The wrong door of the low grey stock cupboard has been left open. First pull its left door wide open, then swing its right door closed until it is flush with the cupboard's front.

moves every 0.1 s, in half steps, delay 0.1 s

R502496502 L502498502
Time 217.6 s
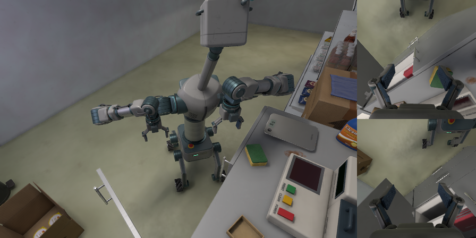C543 R463684409501600500598500520096e392659430 L544652389500600500598500520096e610622427

hold
R500494502
R500490504
R500486504e501498494 Le500498496
R502484504e501494494
R502482504498500500500e502488498 L500498504
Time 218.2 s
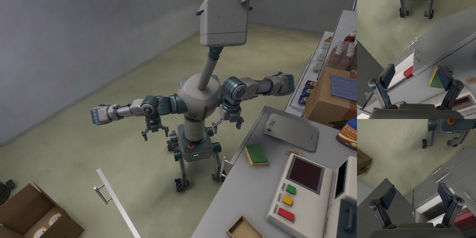C543 R463682409501600500598499520096e392659430 L544653389500600500598500520096e611621427

R502482502e502488498 Le500494498
R502478500e502486498 Le500490500
R500474502e502482500 L502498502e500488500
R500472504e502480500 Le500488500
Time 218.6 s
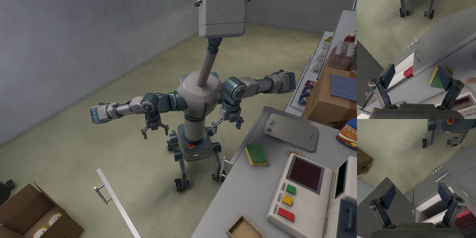C543 R463679409501600499598500520096e392656430 L544653389500600500598500520096e611619428

R502472504e502476500 Le500486500
R502468504e502474502 Le500486500
R500464502e502470502 Le500484500
R500464502e502470502 Le500482500
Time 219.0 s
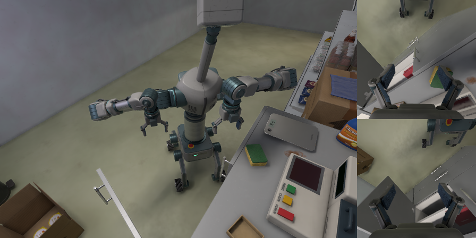C543 R463673409501600499598499520096e393651430 L544653389500600500598500520096e612615429

R502462502e502466502 L502498502e498478502
R502462504e502466502 Le498480502
R502458502e502466502 Le498480500
R500456502e502462504 Le498478500
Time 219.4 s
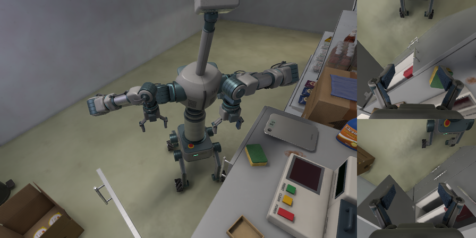C543 R463665409501600499598499520096e393643431 L544653389500600500598500520096e612610430

R500454504e502460504 Le498476502
R502454504e504462502 Le496478500
R502454502e504462500 Le496480500
R502452500e504464500 Le496480500
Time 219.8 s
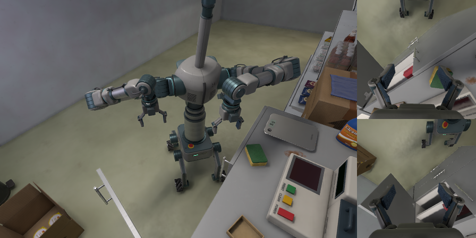C543 R463656409501600499598499520096e393635432 L544653389500600500598500520096e612604431

R502456502e504466502 Le496480500
R502462504e502468502 Le496482498
R500462502e502466504 Le496480498
R500456502e502460504 Le494476501
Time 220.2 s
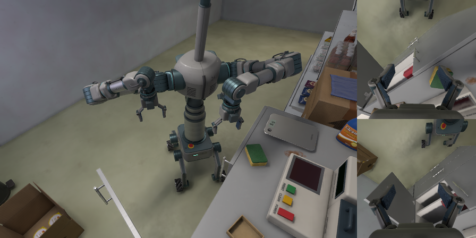C543 R463648409501600499598499520096e394627433 L544653389500600500598500520096e612599432

R502458504e502462502 L500498504e494478499
R502456502e504462502 Le494478499
R502456502e504462502 Le494476499
R502454502e504460502 L502498504e494476499
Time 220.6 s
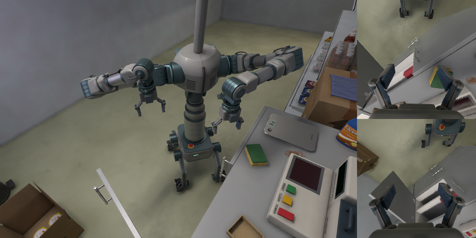C543 R463639409501600499598499520096e394619434 L544653389500600500598500520096e611594433

R502454502e502458504 Le494476499
R500454502e502458504 Le494478499
R500456504e504462502 Le492480497
R502458502e504464500 Le492480497
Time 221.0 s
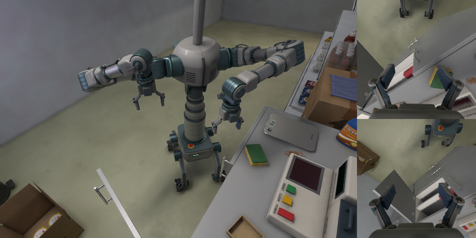C543 R463630409501600499598499520096e395609435 L544653389500600500598500520096e611588433

R502458502e504464500 Le494480497
R502456502e504462500 Le492478497
R502454504e504462500 Le492478497
R502456504e504462500 Le492480497
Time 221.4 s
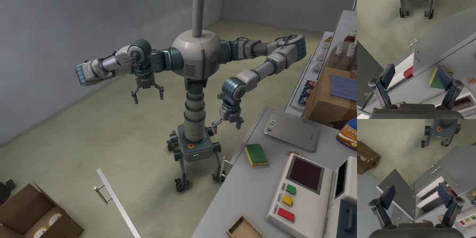C543 R463621409501600499598499520096e395601435 L544653389500600500598500520096e610583433

R502458502e504464500 Le494482497
R502460502e504466500 Le491482495
R502460502e502464500 Le491480495
R502462502500500502500e502462500 Le491480495
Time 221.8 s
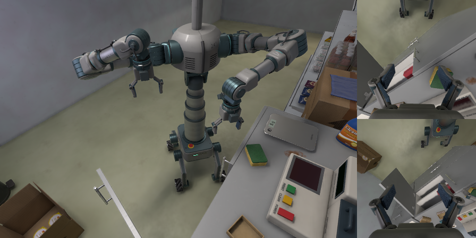C543 R463612409501600499598499520096e396593436 L544653389500600500598500520096e609578433

R502464502e502464500 L502496504e491480495
R502466504e502470500 Le491484495
R502468504e502476500 L502496502e494488497
R502470502e502480498 Le494492497
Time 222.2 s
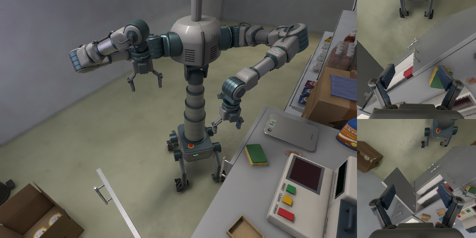C543 R463605409500600500598500520096e396585436 L544653389500600500598500520096e607573432

R502472502e502482498 Le494490497
R500474504e502484498 Le494490497
R500476504e502488498 Le494494497
R502480502e502490498 Le494496497
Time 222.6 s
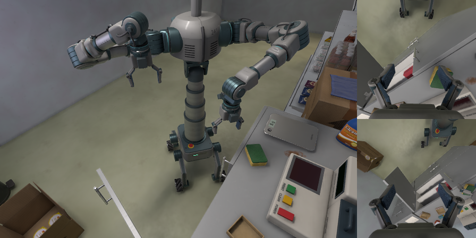C543 R463600409500600500598500520096e396581436 L544653389500600500598500520096e607570432

R502482502e502490498 Le496496496
R502484504 L502494502
R502488504
R502492504 L500496504
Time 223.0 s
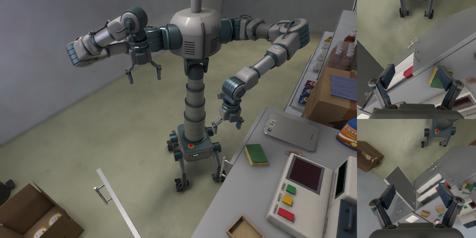C543 R463597409500600500598500520096e397579435 L544652389500600500598500520096e606569431

R502492502
hold
hold
hold
B500497502
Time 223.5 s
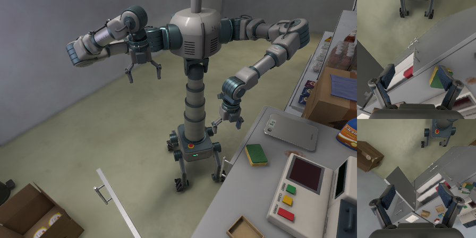C543 R463596409500600500598500520096e397579435 L544652389500600500598500520096e606569431

B501491506
B502481512
B503472519
L492498499500500498500 B504463525
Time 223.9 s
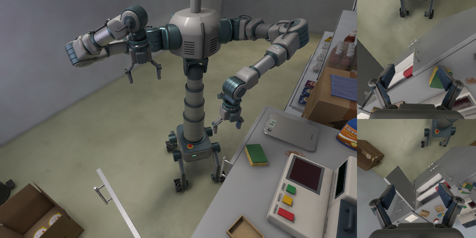C543 R463596407500600499598500522096e394579432 L544652389499600500598501521096e604569432

B504456529
B505450534
B506445538
B508440541
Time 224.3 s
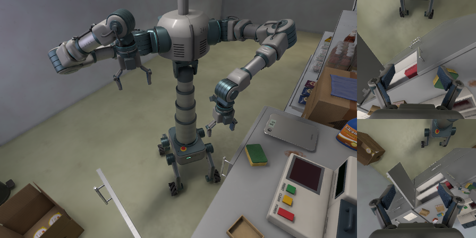C543 R453596396500600499595500530096e383579417 L535652385500600500596500530096e591569433

B508435544
B509433546
B509431548
B509430548
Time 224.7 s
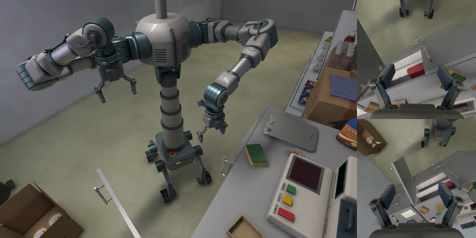C543 R441596379500600500591500542096e371579390 L525652379500600500591500542096e575569434

B509430548
B509431547
B508434545
B507439542
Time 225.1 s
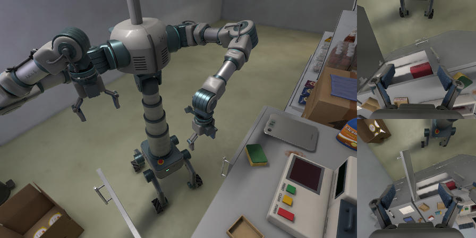C543 R431596359500600500584500555096e361579359 L514652370500600500584500554096e556569433

R505496508500500500500 B507443539
B506449535
B505456530
B504463525
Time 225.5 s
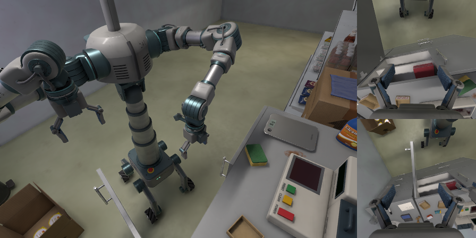C543 R425597341501600500577499564096e356579333 L506652362500600500577500564096e542569430

R505494508 B503471520
B502479514
B501488508
hold
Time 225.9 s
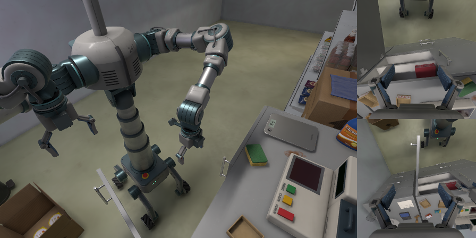C543 R423597331501600500573499569096e355578319 L503652357500600500573500569096e534569428

hold
hold
hold
hold
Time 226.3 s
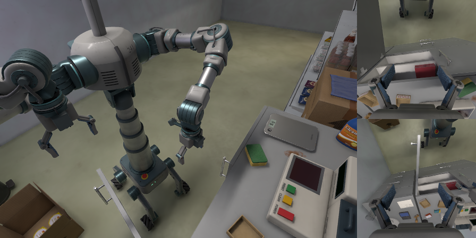C543 R424596331500600500572500569096e355578318 L503652358500600500572500569096e534569428

hold
L498500504497490508500 B500500500
L501502510494476519497
L505506516493462529500
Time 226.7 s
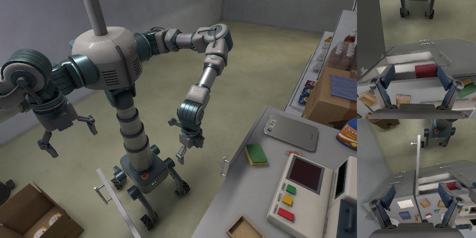C543 R424596331501600500572499569096e354579318 L503653358498600499571502571096e534569428

L508508521489450537496
R503496506 L510512523490436547500
L510512525491426555497e548554584
L510514525494422561500e543556590
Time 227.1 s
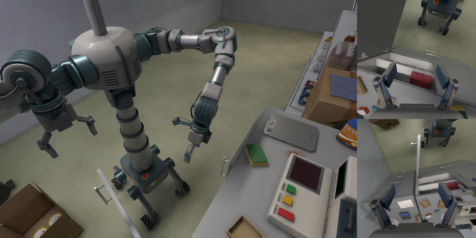C543 R424596331501600500572499569096e354579318 L504655361474596488537522590090e543577440

L510512525496422563497
L510512523500422562500
L510514523502422564497
L510512523504424566500
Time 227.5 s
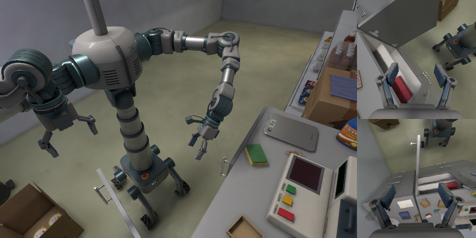C543 R424596331501600500572500569096e354579318 L507658365448577462470525592083e551589460

L512514523508424566497
L514514523510426565500
L516514523510428567497
L516514523513428569500
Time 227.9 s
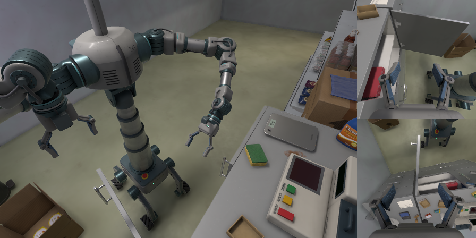C543 R424596331501600500572499569096e354579318 L510661370446553435420492559077e552601478

L516516525515430569496
L518518524515430569500
L518518522515432571497
L520520522515432571500
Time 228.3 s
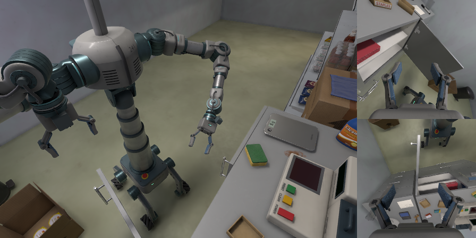C543 R424596331501600500572500569096e354579318 L514665374463538415418444510069e549611492

L522522524515432571496
L520524524515432571500
L520524522515432571496
L522526520513432571500
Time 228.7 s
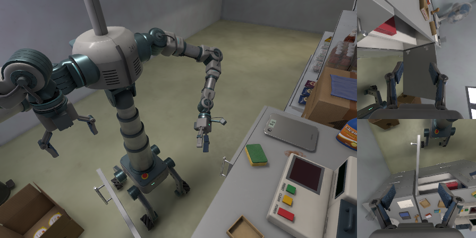C543 R424596331501600500572500569096e354579318 L519671379490536407464412469062e542623503

L524528520511430571497
L524530520511428569500
L524530518509428569496
L524532516508426568500
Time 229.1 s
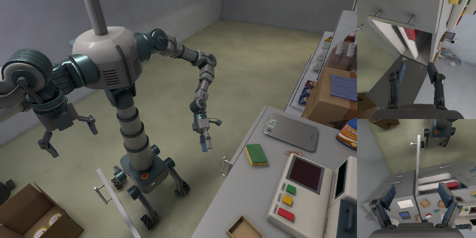C543 R424596331501600500572500569096e354579318 L524677383515547413532414460054e535633507

L523532514508426566500
L523532510506424566500
L523532506506424564500
L522532502508424562500
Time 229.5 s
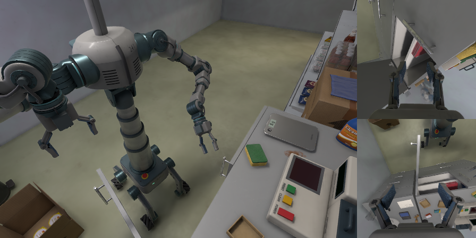C543 R424596331501600500572500569096e354579318 L530685386531564430584447489050e528643503

L520530498507426558500
L516526496507436550500
L512522497508446541500
L508514495507460531500
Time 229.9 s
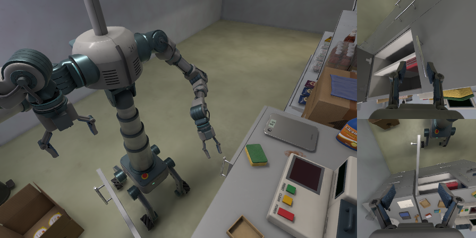C543 R424596331501600500572500569096e354579318 L534692386532581451592486536050e522652493

L504508498504472522500
L502502500503486512500
hold
hold
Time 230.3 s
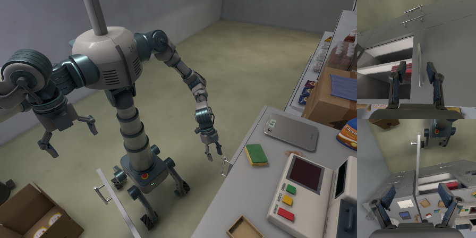C543 R424596331501600500572500569096e354579318 L535695385526588461583500555050e520655486

hold
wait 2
L502496504
hold
L500496504
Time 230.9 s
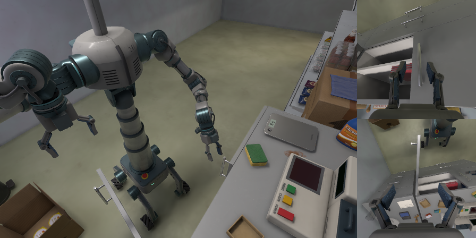C543 R424596331501600500572500569096e354579318 L535694385526588461583499555050e520655486

hold
hold
L511508491
L524518478
L531526469
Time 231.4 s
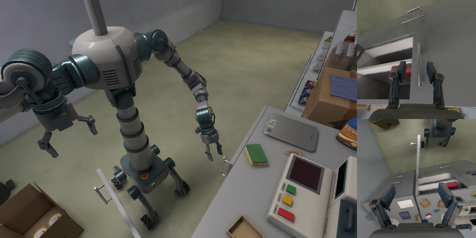C543 R424596331501600500572500569096e354579318 L536695385526588461584499555050e520655486

L533528469
L530524473
L522514480
L511506491
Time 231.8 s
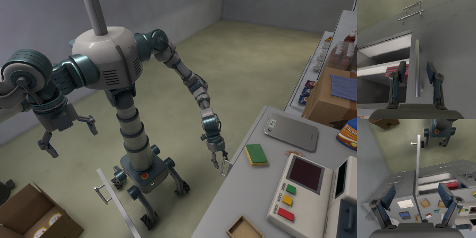C543 R424596331501600500572500569096e354579318 L543701378526589462584500555050e520655479

L504500500
hold
L500496502498500500460
L500498502498500500460
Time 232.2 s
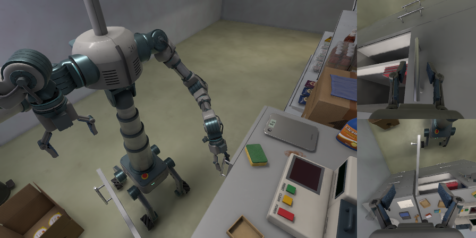C543 R424596331501600500572500569096e354579318 L544703376526588461584500555050e520655477

L500498502500500500460
L500498502500500500460
L500496502500500500475
hold
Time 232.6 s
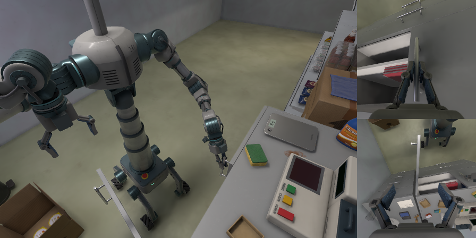C543 R424596331501600500572500569096e354579318 L544703376526588461584500555012e520655477

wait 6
L498496502
hold
hold
L498496502
L491496507500502500500
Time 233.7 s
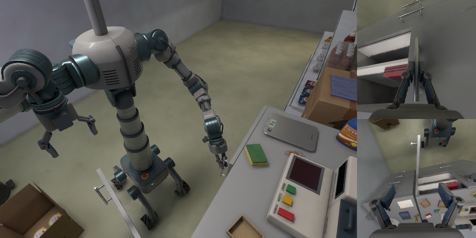C543 R424596331501600500572500569096e354579318 L544703376526588461584500555011e520655477

L483496514500504500500
L472496525500508500500
L463496534500512500500
L454496547500516500500
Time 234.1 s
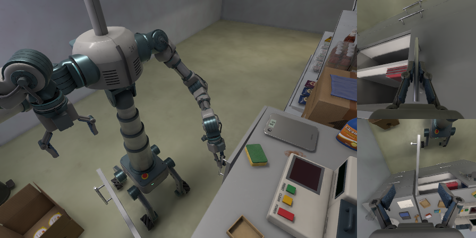C543 R424596331500600500572500569096e354579318 L542703379524588460585500552011e520655481

L447496557500520500500
L440496568500524500500
L437496578500526500500
L436496588500528500500
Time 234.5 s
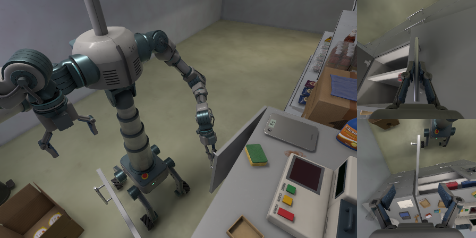C543 R424596331500600500572500569096e354579318 L531703390519588457592500539011e520654495

L439496594500530500500
L443496600502530500500
L447496601502530500500
L454496605502530500500
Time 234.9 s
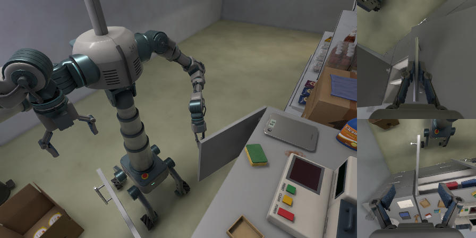C543 R424596331500600500572500569096e354579318 L519703410509588453598500518011e521644515

L458496606502530500500
L464496608504530500500
L470496609504530500500
L477496613504530500500
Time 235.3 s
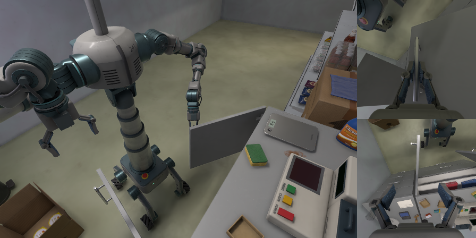C543 R424596331500600500572500569096e354579318 L511703433498588452600500495011e525623532

L481496614504530500500
L487496614504530500500
L493494613504530500500
L499494615504530500500
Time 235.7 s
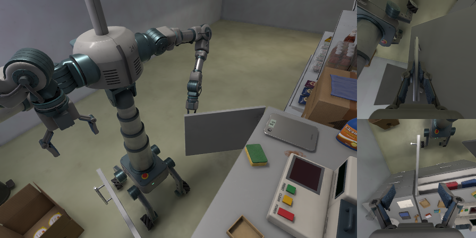C543 R425596331500600500572500569096e354579318 L509703457487587453596500473011e531598536

L505494614504530498500
L511494613504530498500
L517494613504530498500
L525494610504530500500
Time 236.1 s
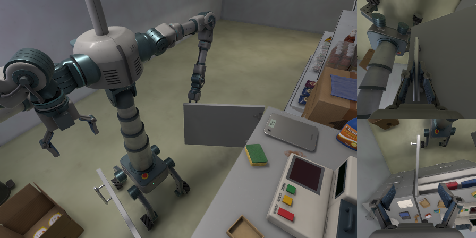C543 R425596331500600500572500569096e354579318 L512703481477588457588499452011e534581533

L529494610504530500500
L536494607504530498500
L542492606504532498500
L548492602504532498500
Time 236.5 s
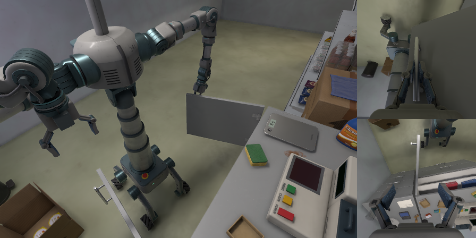C543 R425596331500600500572500569096e354579318 L520703503469588463575499434011e536575529

L554492599504532498500
L559492597504532498500
L565492592504532498500
L568492584504530498500
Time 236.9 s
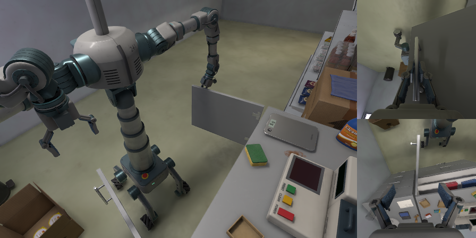C543 R425596331500600500572500569096e354579318 L533703523461588471558499418011e536577529

L570492578504530498500
L563492566504526498500
L553492553504520498500
L538492539504514498500
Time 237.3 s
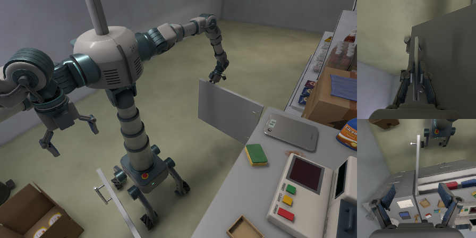C543 R425596331500600500572500569096e353579318 L548703539456587480540499408011e535586532

L527492528504510498500
L512492519
hold
L497492506
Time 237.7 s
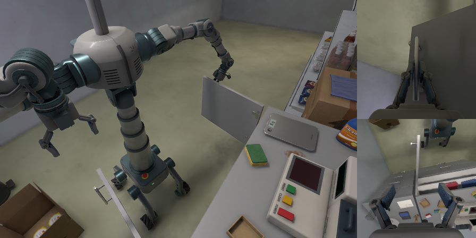C543 R424596331500600500572500569096e353579318 L554703544455588484532499405011e532592535

hold
L496494500500500500500
hold
hold
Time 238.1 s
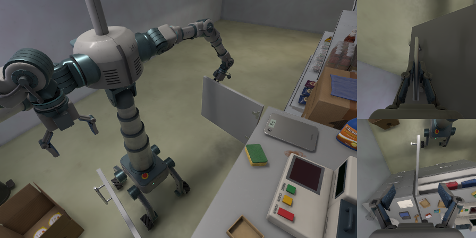C543 R424596331500600500572500569096e354579318 L554703544455588484532499405011e532592535

hold
L496496500
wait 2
L498496500
L498496500500500500533
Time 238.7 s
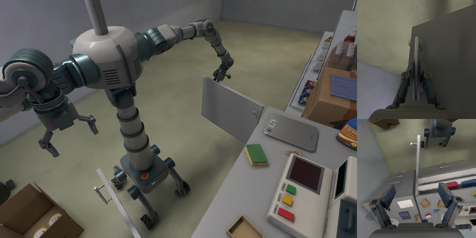C543 R424596331500600500572500569096e354579318 L554703543455588484532499405011e532592535

hold
hold
hold
hold
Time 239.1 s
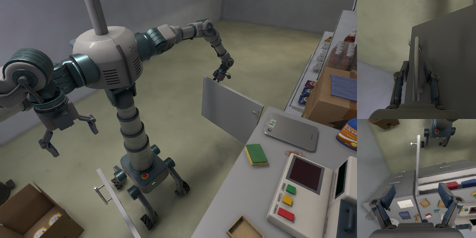C543 R424596331500600500572500569096e354579318 L554703544455588484532499405045e532593535

hold
R496498500500500500493
R494508499500498500500 L503488506502500498500
R490524499500494498481e477500508 L513478515
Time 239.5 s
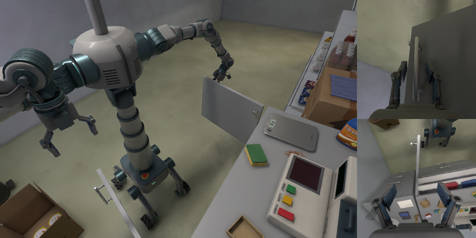C543 R424596331500600500572500569089e354579318 L554703544455588484532499405045e532593535

R482544496502488496500e459506516 L524464522
R475562494503484494472e448518521 L531450525500500500506
R469580493503482494500 L530438523
R467594491503478494469 L528428519500500500526
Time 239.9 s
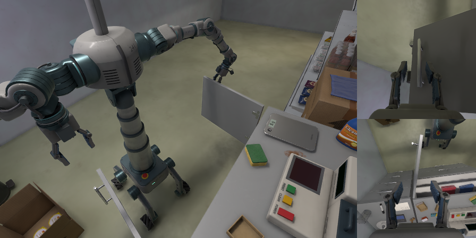C543 R421608330503600501565497576058e346581321 L561695548455588484532500405049e533591534

R465602489503476492500 L523422514
R465602489503476492469 L517416510500500500530
R465600491503476492500 L509418507
R465602493501476492473 L504426504500502500517
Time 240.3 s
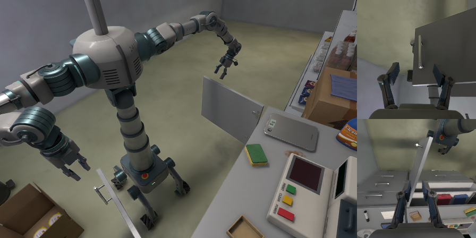C543 R415630328508600505551492586019e332587329 L566679552456588484532500405086e536581530

R469602495501476492500 L500440500
R474604496503476492500 L498454500
R480604498503476492500 L496472500
R484604502503476492500
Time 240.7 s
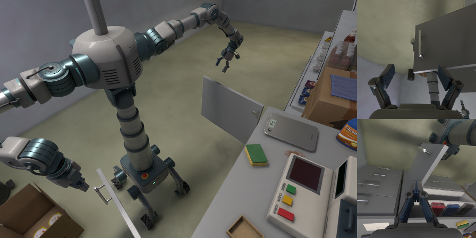C543 R409653326512599509535487593000e324588335 L566668552456588485532500405096e537571526

R490604505501476492500 L498496500
R497606506501480492500
R503598508501486494500
R507584509
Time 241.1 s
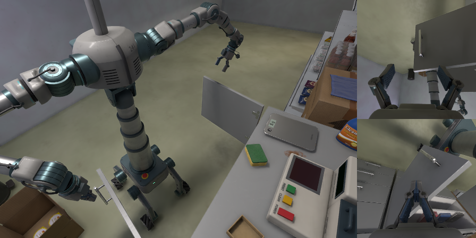C543 R408676327516598513519484597000e326591334 L566668552455588485532500405096e537570526

R507564509
R505544508
R503524506
R500508502
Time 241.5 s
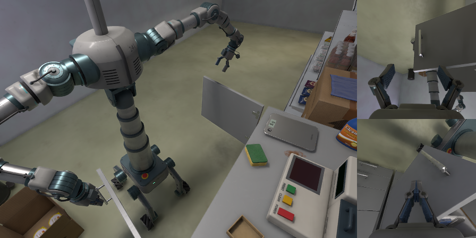C543 R410689329516598513517484597000e331597331 L566668552455588485532500405096e537570526

hold
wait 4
R496496500 L496496498
hold
hold
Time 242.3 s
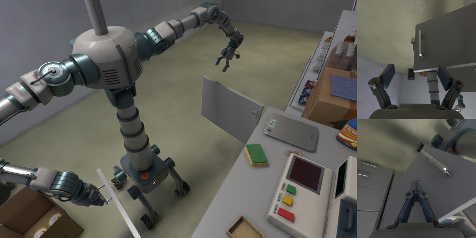C543 R410690329516598513517484597000e331598330 L566668552455588485532500405096e537570526

R500498500 L496496500
R509498509
R518498518500502498500e515500489
R527498526500504498500e523506486
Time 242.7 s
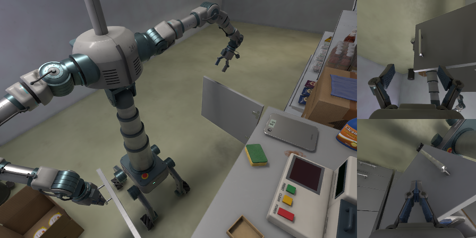C543 R412690330517598513518484597000e332598330 L566668552455588485532500405096e537570526

R533496527500504498500
R537498533500506498500
R543498534500506496500
R556498539500508496500
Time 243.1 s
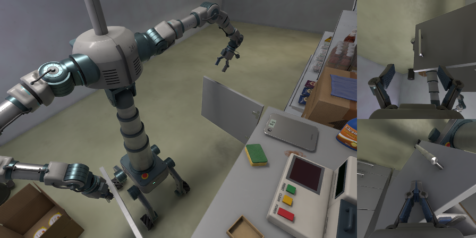C543 R419690336518598512521484596000e337600327 L566668552455588485532500405096e537570526

R568498542500508496500
R580498543497510494500
R586498542497510494500
R590498540497512494500
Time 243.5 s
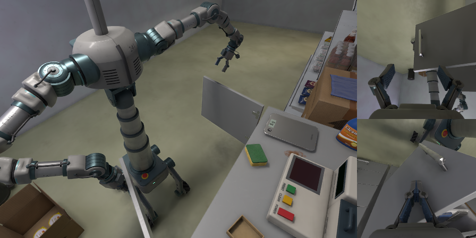C543 R435690345522597510527484595000e348607323 L566668552455588485532500405096e537570526

R594498535495512494500e595540483
R595498529495510494500e597534487
R597496525493510495500e598534495
R594496519493512495500e597532503
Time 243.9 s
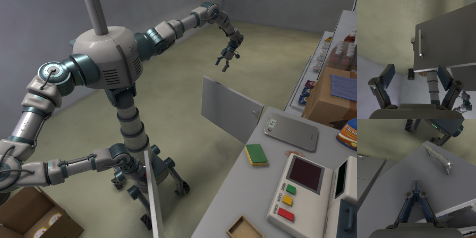C543 R456690353525597505534486593000e368616319 L566668552455588485532500405096e537570526

R598496515493512495500e597528507
R597498507493512495500e595524511
R599498501493510495500
R598496493491510495500
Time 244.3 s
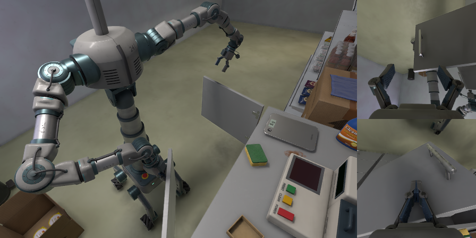C543 R477690355528596499542489590000e389622320 L566668552455588485532500405096e537570526

R599496487492512497500
R595496481492512497500
R590496475492510497500e581498528
R584496472492510497500e575494527
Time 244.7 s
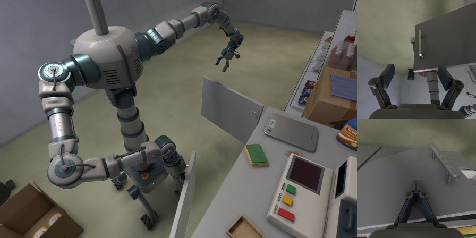C543 R498690353529595491550493587000e407624325 L566668552455588485532500405096e537569526

R576496471492510499500e569494530
R563496470492508499500e559496529
R557494468494506499500e555494529
R548496471494506499500
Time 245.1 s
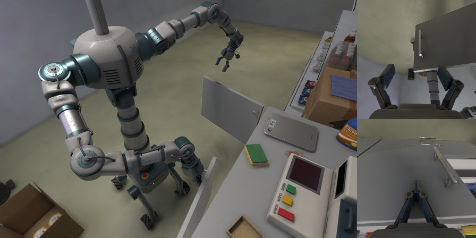C543 R515690347528595485555497583000e422623331 L566668552455588485532500405096e537569526

R540496472494506499500
R532496475496504498500
R524496480498504498500
R517496484
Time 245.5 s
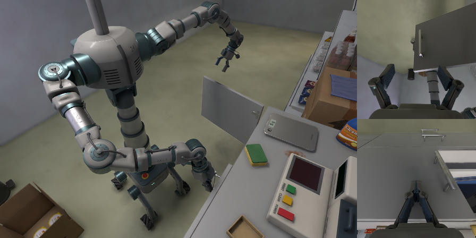C543 R524690342528594481558499581000e430622336 L566668552455588485532500405096e537569526

R511496489498502500500
hold
hold
hold
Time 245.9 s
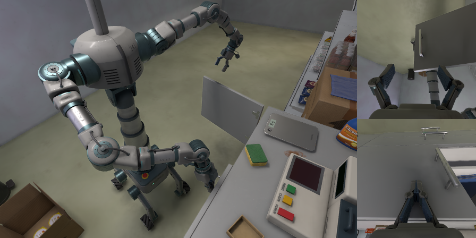C543 R525690341527594480560500580000e433622338 L566668552455588485532500405096e537569526

R490496505
R475494516498500498521
R453488533
R440478540500500498540e465496471
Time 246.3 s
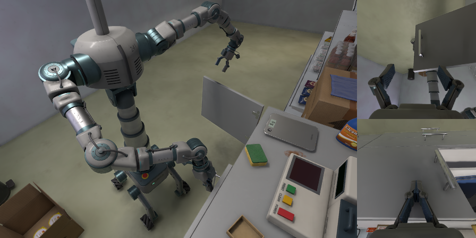C543 R522689343527594479560500580002e431622337 L566668552455588485532500405096e537569526

R436464544500500498540
R438452544500500500540
R445444537502500502536
R455444530502500502529
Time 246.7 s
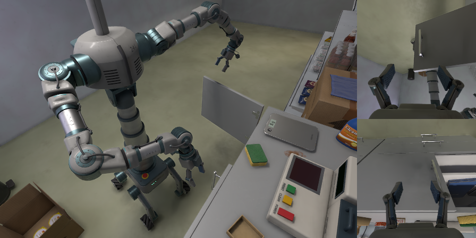C543 R510681352528594479560500580072e422621330 L566668552455588485532500405096e537569526

R468452523
R479464516
R489478507
hold
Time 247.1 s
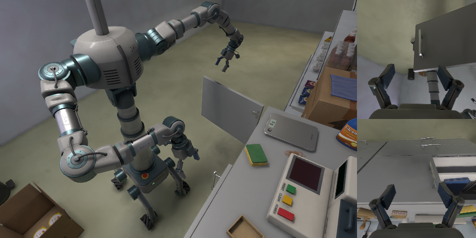C543 R504672356528594479560500580096e419618327 L566668552455588485532500405096e537569526

hold
hold
hold
hold
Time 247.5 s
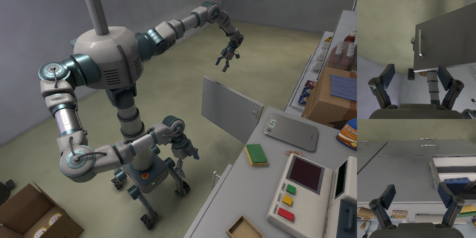C543 R504672356528594479560500580096e419618327 L566668552455588485532500405096e537569526

hold
hold
hold
hold
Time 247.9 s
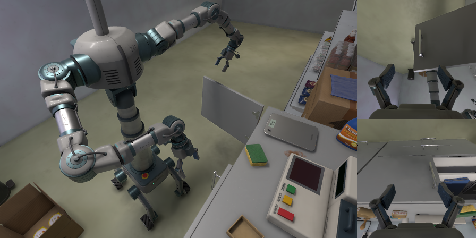C543 R504672356527594479560500580096e419618327 L566668552455588485532500405096e537569526

done
